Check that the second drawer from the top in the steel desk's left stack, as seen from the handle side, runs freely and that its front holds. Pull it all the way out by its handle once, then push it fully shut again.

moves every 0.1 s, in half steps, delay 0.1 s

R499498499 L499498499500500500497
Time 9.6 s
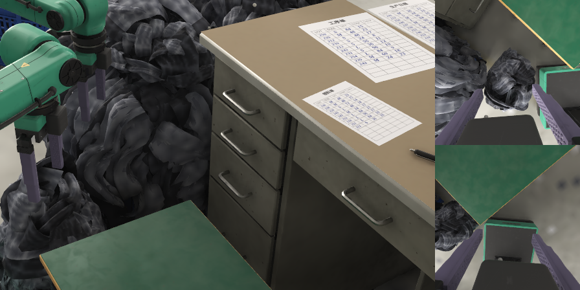C535 R439676470500600500478500402080e400627410 L443699563500600500478500402080e372637583

L506502500504502496500
L517510502509508492495
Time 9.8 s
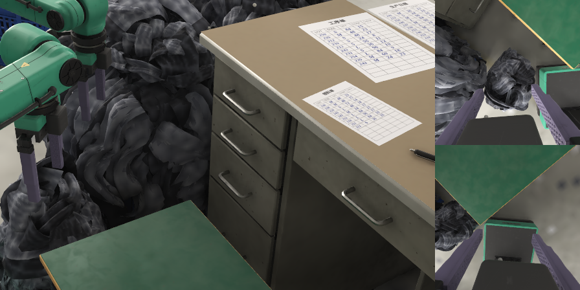C535 R439676470500600500478500402080e400627410 L444699563500600500478500402077e372638583

L530518503516512485500
L541522502521516479496
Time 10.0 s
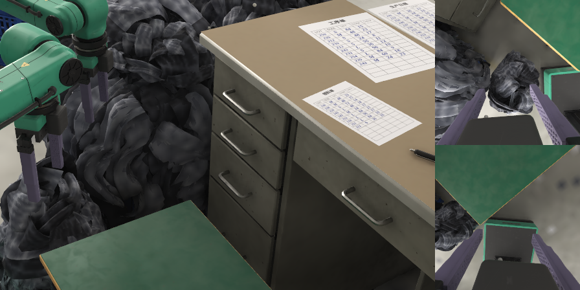C535 R439676470500600500478500402080e400627410 L446701563504600504475505403072e372638583

L548524503526520477500
L550526504526520477495
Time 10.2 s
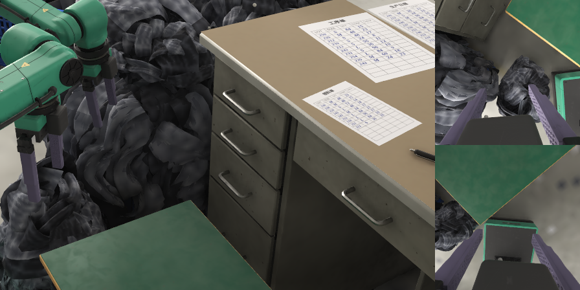C535 R439676470500600500478500402080e400627410 L451704564512599512470515406068e374638583

L551526506526520477500
L551524506527520476495
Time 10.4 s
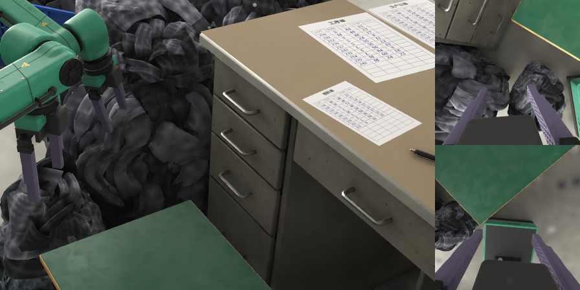C535 R439676470500600500478500402080e400627410 L456707564520596520465526410063e376639584

L551522503525520474500
L551522503525520474495
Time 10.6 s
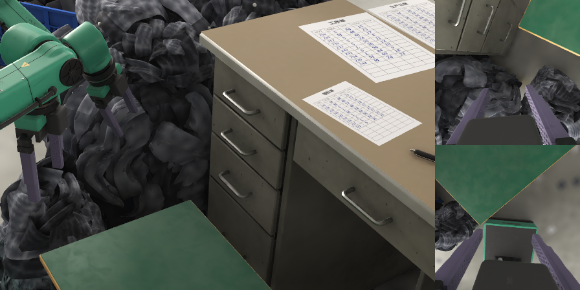C535 R439676470500600500478500402080e400627410 L462709565530591527461538416058e379641584

L551522503525520474500
L553522504525520474496
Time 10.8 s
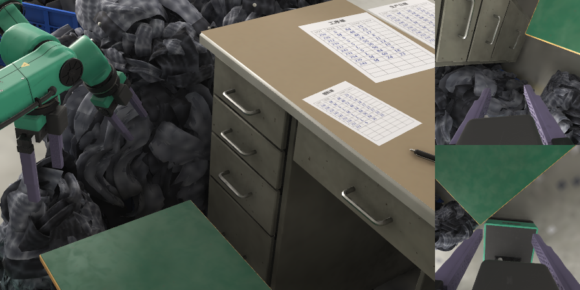C535 R439676470500600500478500402080e400627410 L466711565537587532459546421053e381643584

L553520504527520476500
L553518504527520476495
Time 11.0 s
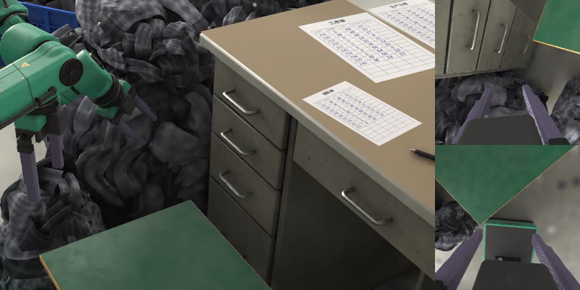C535 R439676470500600500478500402080e400627410 L473715566549579537458559431049e384646584

L553518504525520474500
L553518504525520474496
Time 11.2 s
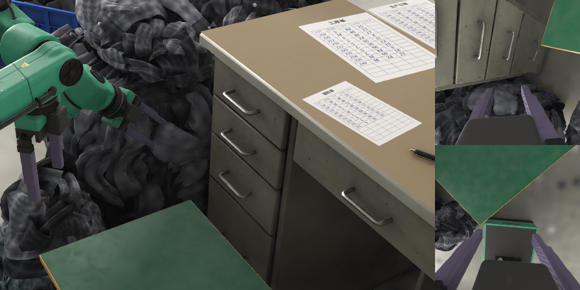C535 R439676470500600500478500402080e400627410 L479717566558571541459568440044e387652584

L551518506527520476500
L553516507527522476500
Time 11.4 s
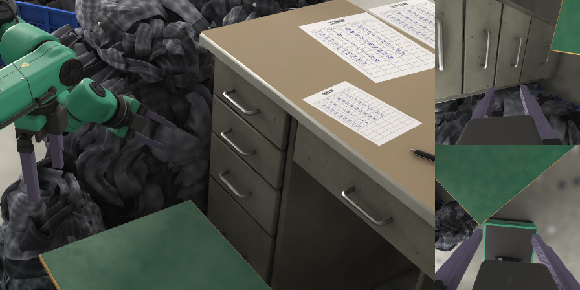C535 R439676470500600500478500402080e400627410 L485719567566562542461577449040e389657584

L553514507525522474500
L551512508524520476500
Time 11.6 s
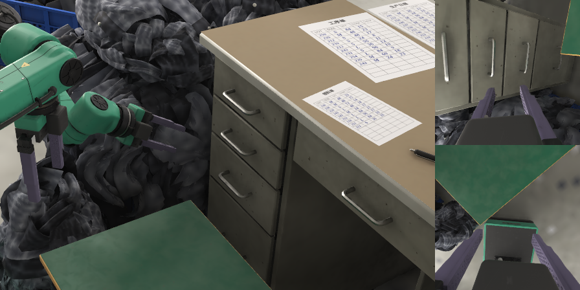C535 R439676470500600500478500402080e400627410 L490721568574552542464584460040e390664584

L549510509526520477500
L547510510526520477500
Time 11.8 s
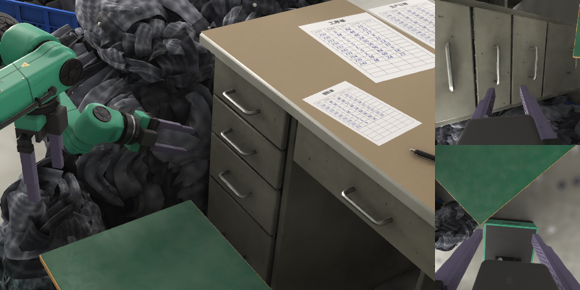C535 R439676470500600500478500402080e400627410 L496722569581542541469590470040e391669583

L539506508520516480500
L527504506515512486500
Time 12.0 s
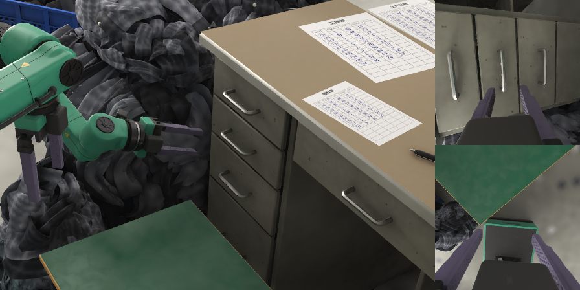C535 R439676470500600500478500402080e400627410 L500723570585534539473594478040e391675581

L514500505509508492500
L504498501
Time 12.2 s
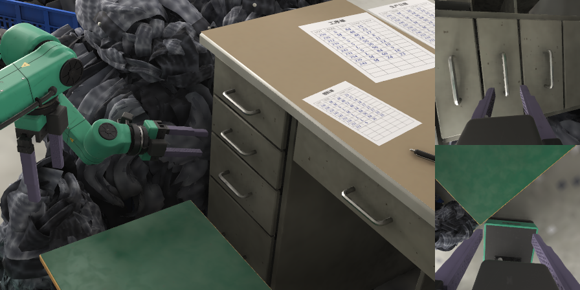C535 R439676470500600500478500402080e400627410 L504724570589527537477596485040e392678580

hold
hold
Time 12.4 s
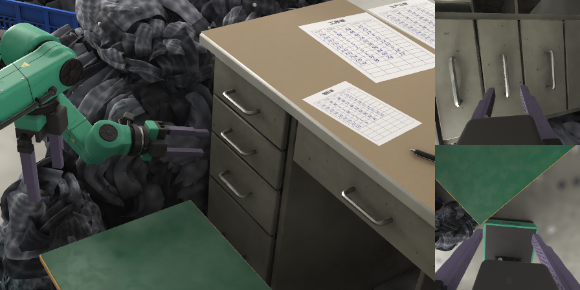C535 R439676470500600500478500402080e400627410 L504724570590526536478597486040e392678580

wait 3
L497496500
hold
L499496499
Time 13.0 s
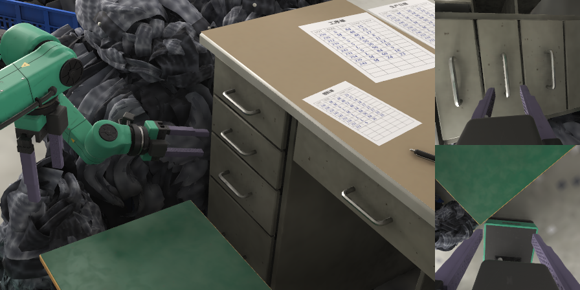C535 R439676470500600500478500402080e400627410 L504724571590526536478597486040e392678580

hold
hold
L503498500500500500494
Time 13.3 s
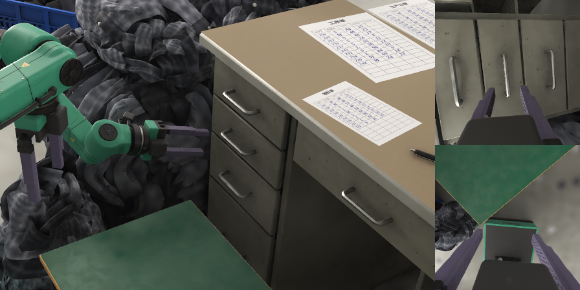C535 R439676470500600500478500402080e400627410 L504724571590526536478597486040e392678580

L517502505
L538506512
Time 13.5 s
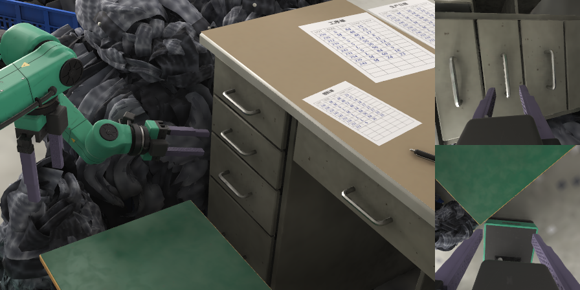C535 R439676470500600500478500402080e400627410 L505724571590526536478596486034e392678580

L558510519
L566514522
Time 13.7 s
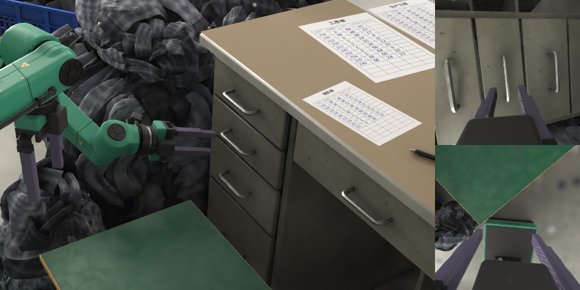C535 R439676470500600500478500402080e400627410 L510725572590526536478597486034e393682578

L558512519
L545508516
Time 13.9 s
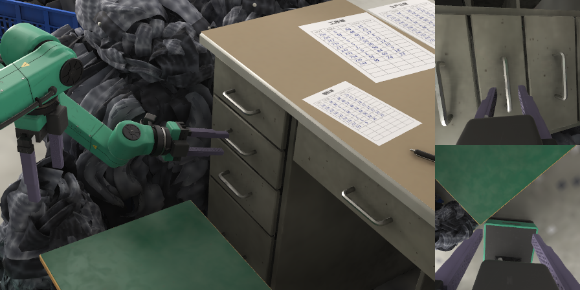C535 R439676470500600500478500402080e400627410 L517727575589526536478596486034e397687574

L529504510
L516502506
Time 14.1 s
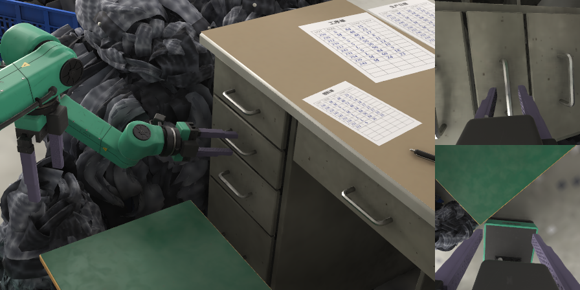C535 R439676470500600500478500402080e400627410 L522728577589526536478597486034e400689570

L509500502
L504498501500500500466
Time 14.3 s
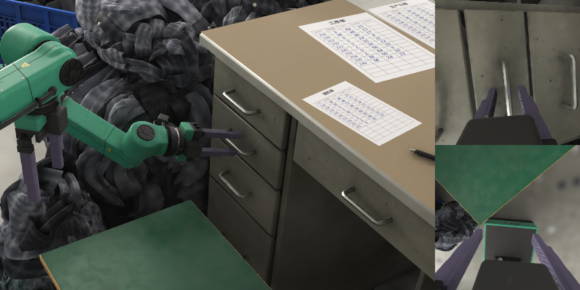C535 R439676470500600500478500402080e400627410 L523729577590526536478597486034e401690569

L501498501
hold
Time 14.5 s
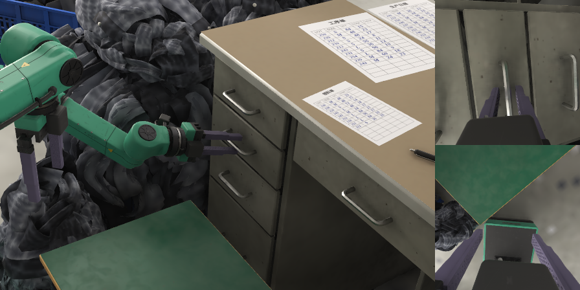C535 R439676470500600500478500402080e400627410 L524729577590526536478596486025e402691568

hold
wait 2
L494494497
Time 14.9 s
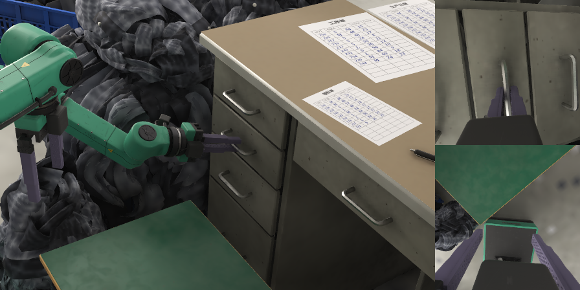C535 R439676470500600500478500402080e400627410 L524729577589526536477596486010e402691568

L478494486
L453494471
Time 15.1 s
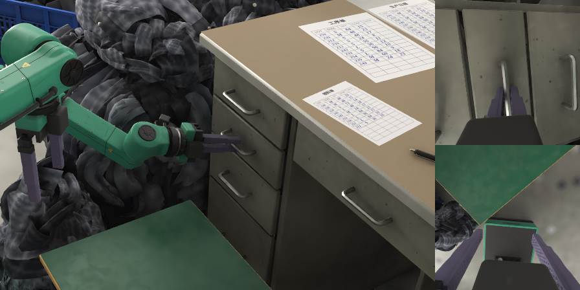C535 R440676470500600500478500402080e400627410 L523729577589526536477596486010e402691568

L428494455501500499500
L413494444
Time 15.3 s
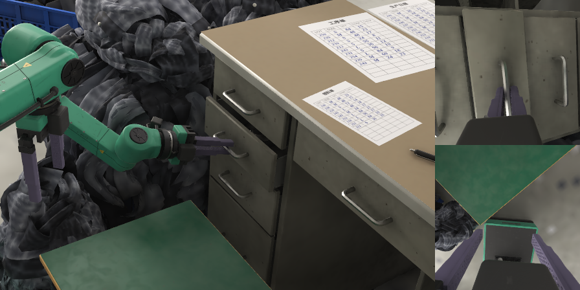C535 R440676470500600500478500402080e400627410 L519729574589526536477596486010e399690571

L406496440
L404496439
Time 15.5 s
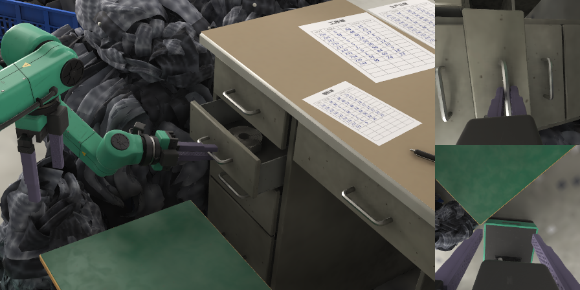C535 R439676470500600500478500402080e400627410 L508729567589526537478596486010e394687575

L404496439
L404496439
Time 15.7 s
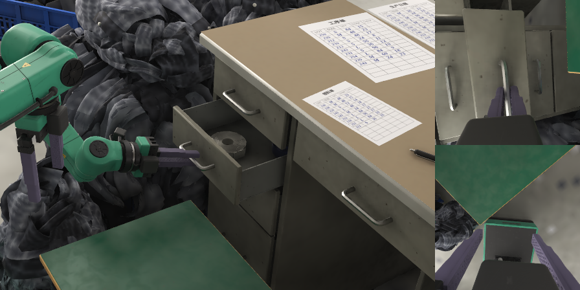C535 R439676470500600500478500402080e400627410 L497729561589526537478596486010e391684578

L404496439
L404496439
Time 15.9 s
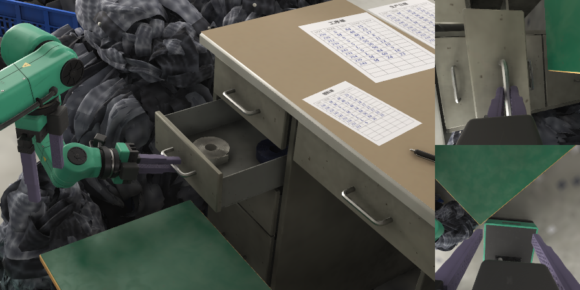C535 R440676470500600500478500402080e400627410 L487729554589526537478596486010e389682579

L403496438
L403496438
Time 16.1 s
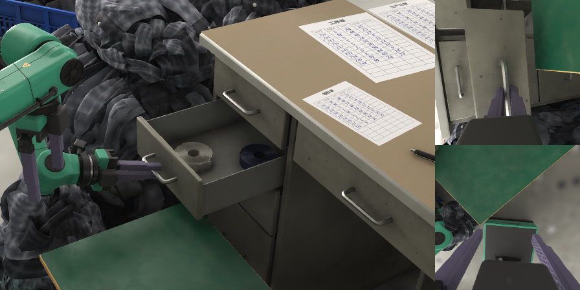C535 R440676470500600500478500402080e400627410 L477729548589526537478596486010e387682580

L403496438
L404496439
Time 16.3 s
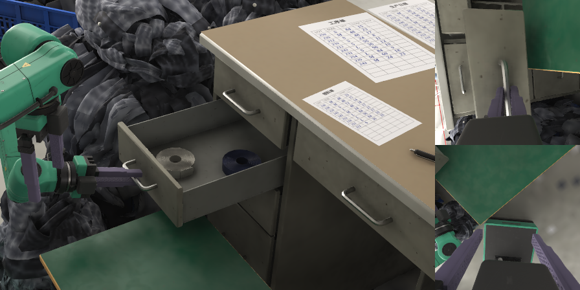C535 R440676470500600500478500402080e400627410 L467729542589526537478597486010e385685580

L413496444
L425496452
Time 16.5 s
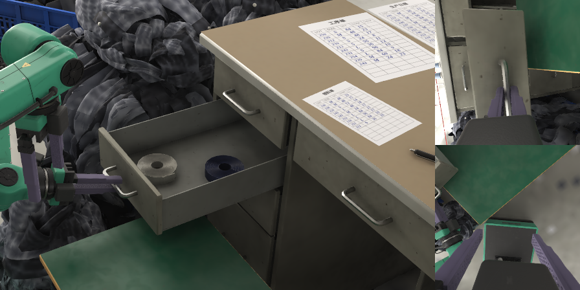C535 R439676470500600500478500402080e400627410 L457729535589526537478597486010e382689578

L441496464
L456496471
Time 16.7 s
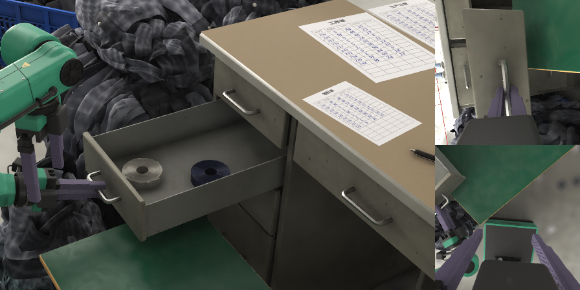C535 R439676470500600500478500402080e400627410 L450729531589525537478597486010e380693576

L469496481
L478496486
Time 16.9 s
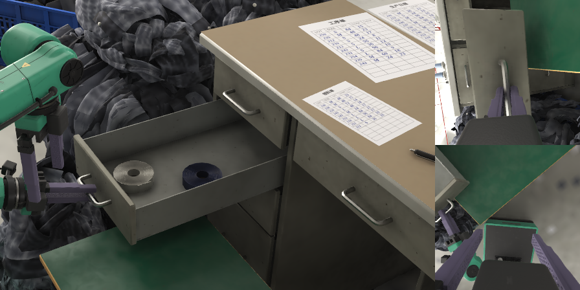C535 R439676470500600500478500402080e400627410 L446729528589525537478597486010e378696575

L484496491
L488496492
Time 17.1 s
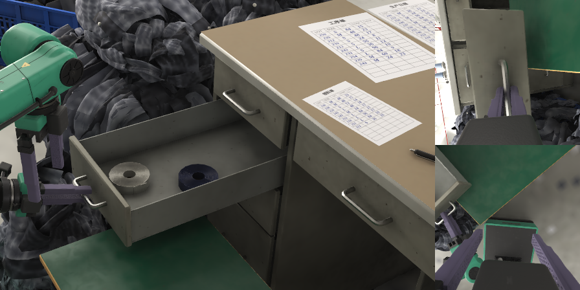C535 R439676470500600500478500402080e400627410 L445729528589525537478597486010e377697574

L490496494
L488496492
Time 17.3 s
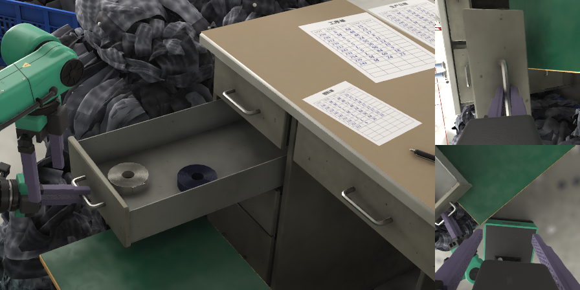C535 R440676470500600500478500402080e400627410 L444729527589525537478597486010e377697574

hold
hold
L493496496
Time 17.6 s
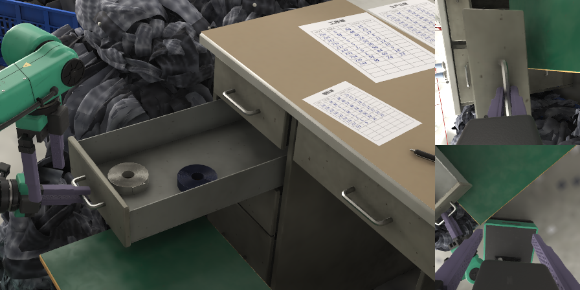C535 R440676470500600500478500402080e400627410 L444729527589525537478597486010e377697573

L512496508
L535496523
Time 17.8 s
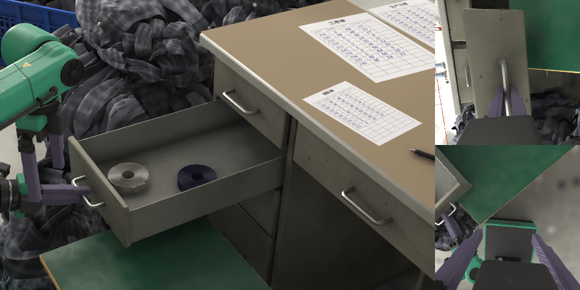C535 R440676470500600500478500402080e400627410 L444729527589525537478597486010e377697573

L568496544
L585496555
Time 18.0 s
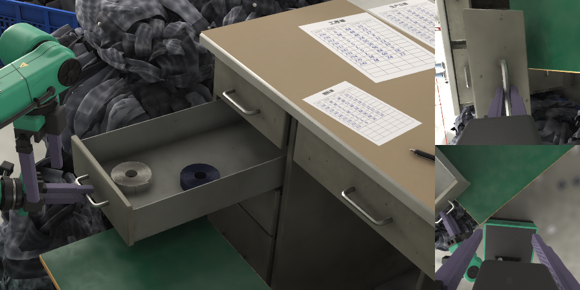C535 R439676470500600500478500402080e400627410 L447729529589526537478597486010e378695575

L591496557
L590496556
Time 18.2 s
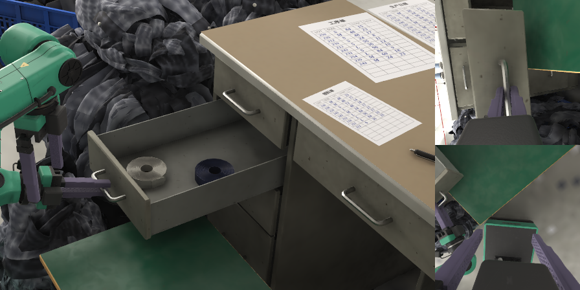C535 R439676470500600500478500402080e400627410 L456729535589526536478596486010e381690578

L587496556
L587496556
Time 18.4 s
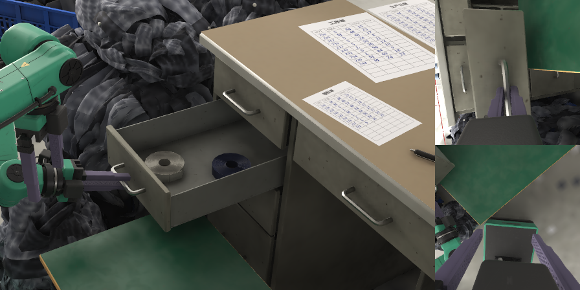C535 R439676470500600500478500402080e400627410 L464729539589526536478596486010e384686579

L587496556
L588496554
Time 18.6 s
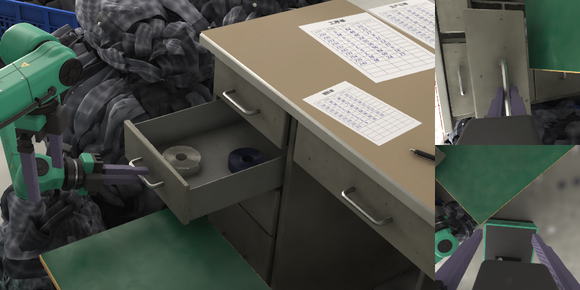C535 R439676470500600500478500402080e400627410 L473729545589526536478596486010e385683580

L588496554
L588496554
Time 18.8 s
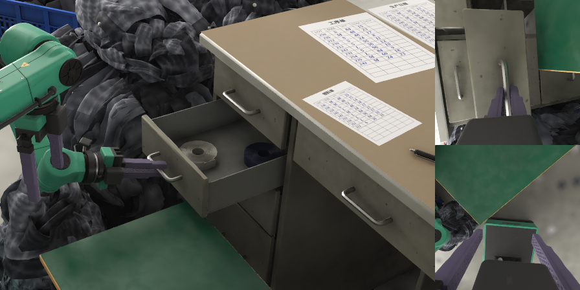C535 R439676470500600500478500402080e400627410 L485729553590526536478596486010e387683580

L585496555
L584496553
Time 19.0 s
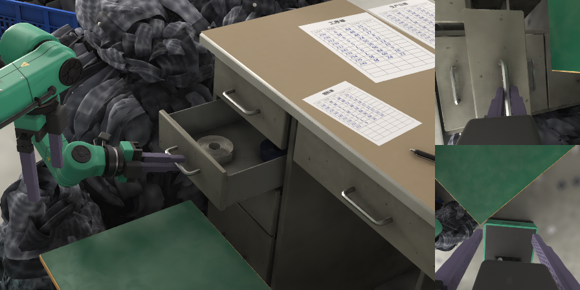C535 R439676470500600500478500402080e400627410 L492729557590526536478597486010e389684579

L579496549
L572496545
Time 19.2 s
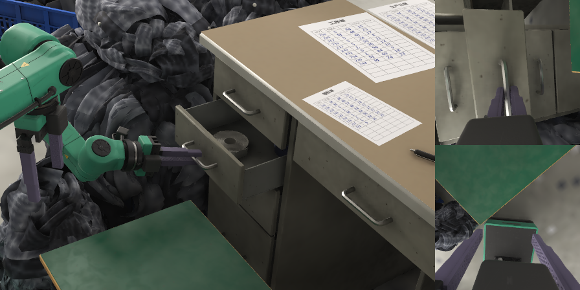C535 R439676470500600500478500402080e400627410 L503729565590525536478597486010e391687576

L560496538
L550496531
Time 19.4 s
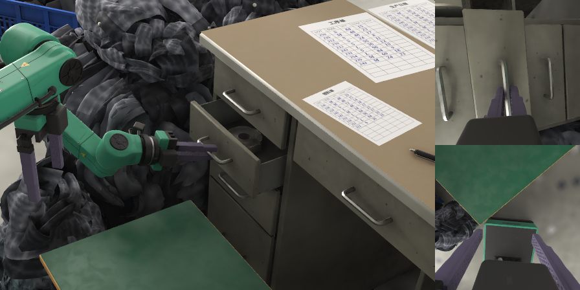C535 R439676470500600500478500402080e400627410 L512729570590525536478597486010e394689574

L538496523
L528496517
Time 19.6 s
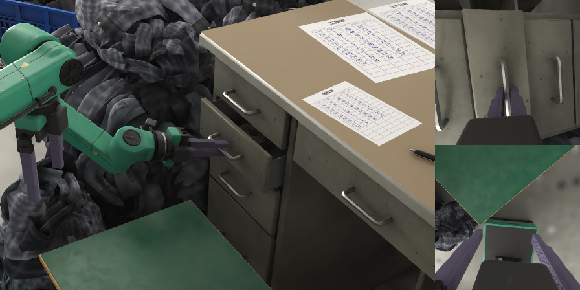C535 R439676470500600500478500402080e400627410 L517729573590525536478597486010e397691571

L519496512
L515496508
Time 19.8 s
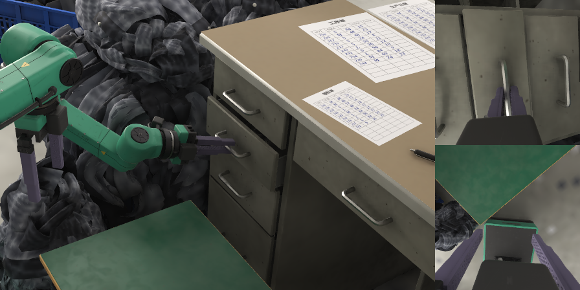C535 R439676470500600500478500402080e400627410 L520729575590525536478597486010e399692569

L509496505
L507496504
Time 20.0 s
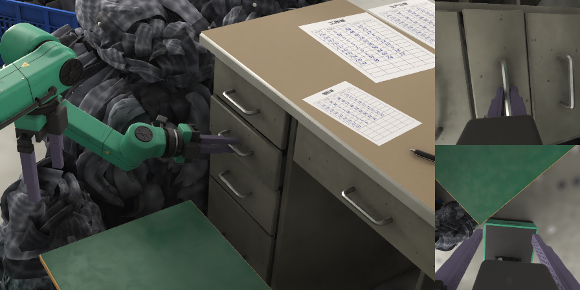C535 R439676470500600500478500402080e400627410 L522729577590526536478597486010e400692568

hold
L503496500
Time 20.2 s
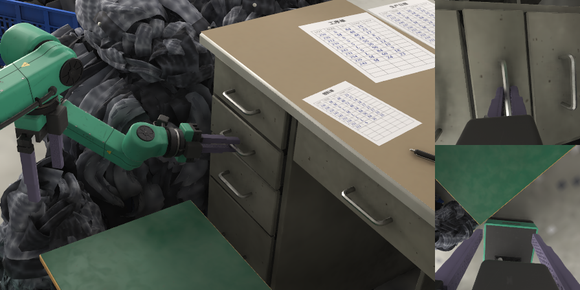C535 R439676470500600500478500402080e400627410 L523729577590526536478597486010e401693568

L503496500
L503496500500500500500
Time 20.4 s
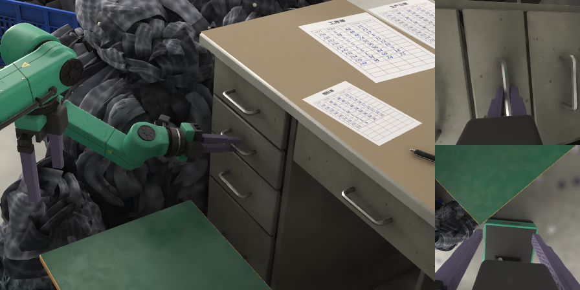C535 R439676470500600500478500402080e400627410 L523729577590526536478597486010e401693567

L504496501
hold
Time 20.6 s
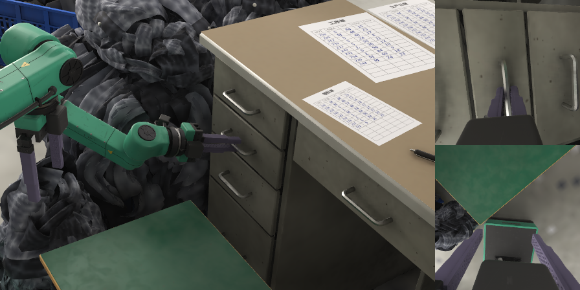C535 R439676470500600500478500402080e400627410 L524729577590526536478597486010e401693567

hold
L503496500500500500526
R499500499
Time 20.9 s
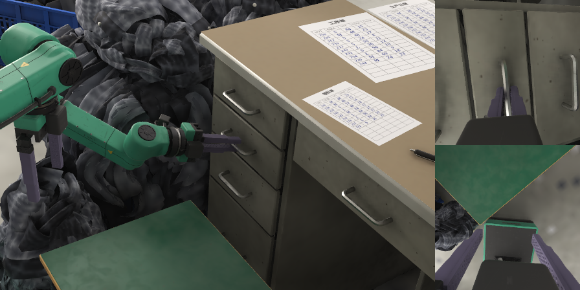C535 R439676470500600500478500402080e400627410 L524729577590526536478597486010e401693567

L500496500
hold
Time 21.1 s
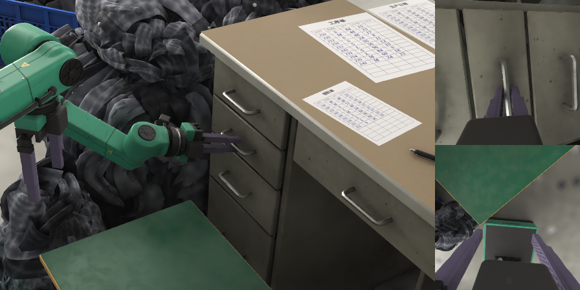C535 R439676470500600500478500402080e400627410 L524729577590526536478597486028e401693567

L494496497
L493496496500500500504
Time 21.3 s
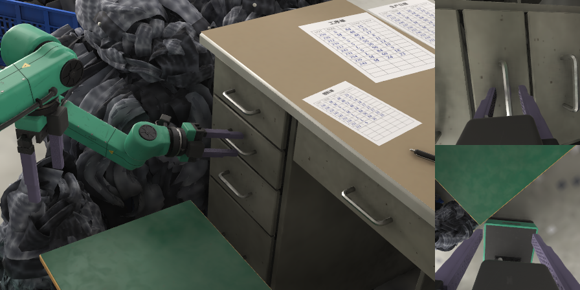C535 R440676470500600500478500402080e400627410 L524729577590526536478597486036e401693567

L480492493
L462488485500500500520
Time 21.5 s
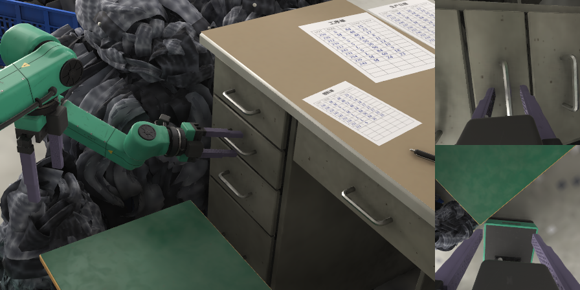C535 R439676470500600500478500402080e400627410 L523729577590526536478597486040e401692568

L438480477
L423474469501500499520
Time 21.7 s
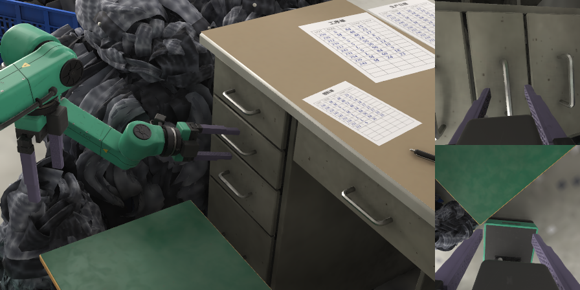C535 R439676470500600500479500402080e400627410 L520728576590526536478596486060e398691570

L422474468
L429478471500500500500
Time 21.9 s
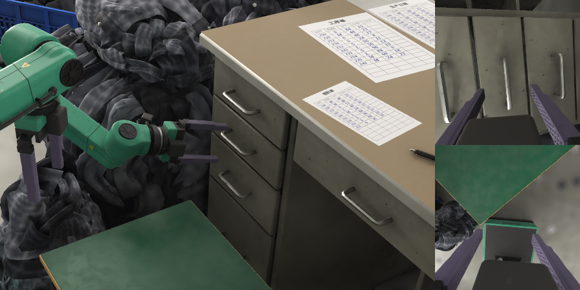C535 R439676470500600500478500402080e400627410 L512725573590526536478597486080e393687576

L446482479
L464488486
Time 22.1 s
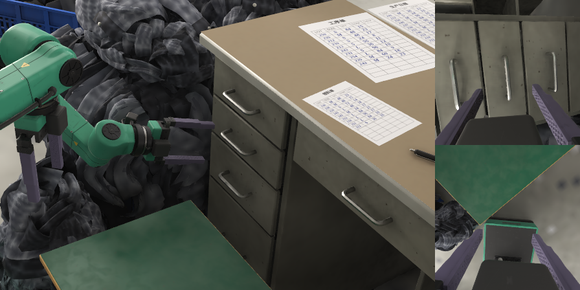C535 R439676470500600500478500402080e400627410 L504723569590526536478597486080e390681579

L483494492
hold
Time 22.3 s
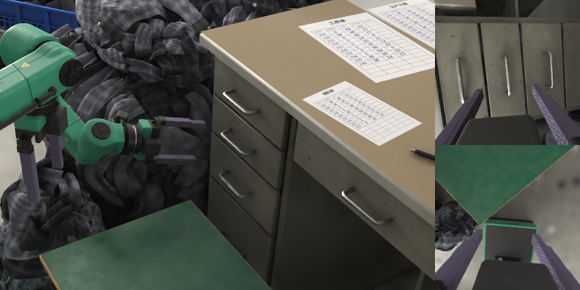C535 R439676470500600500478500402080e400627410 L500722568590526536478597486080e389678581

hold
hold
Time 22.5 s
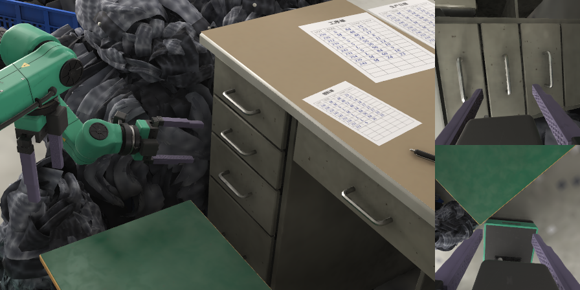C535 R439676470500600500478500402080e400627410 L500722568590526536478597486080e389677581

hold
hold
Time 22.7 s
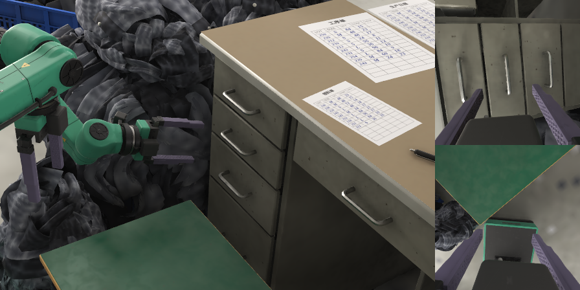C535 R439676470500600500478500402080e400627410 L500722568590526536478597486080e389677581

hold
hold
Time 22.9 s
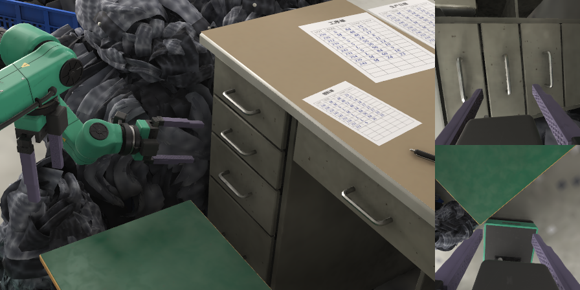C535 R439676470500600500478500402080e400627410 L500722568590526536478597486080e389677581

hold
hold
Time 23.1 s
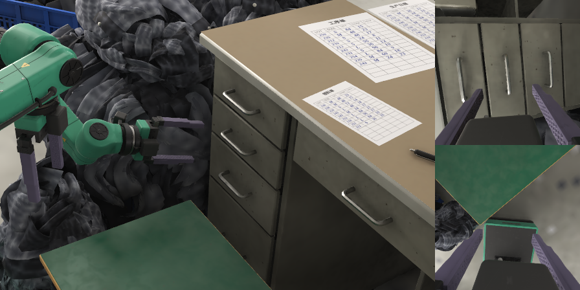C535 R439676470500600500478500402080e400627410 L500722568590526536478597486080e389677581

done
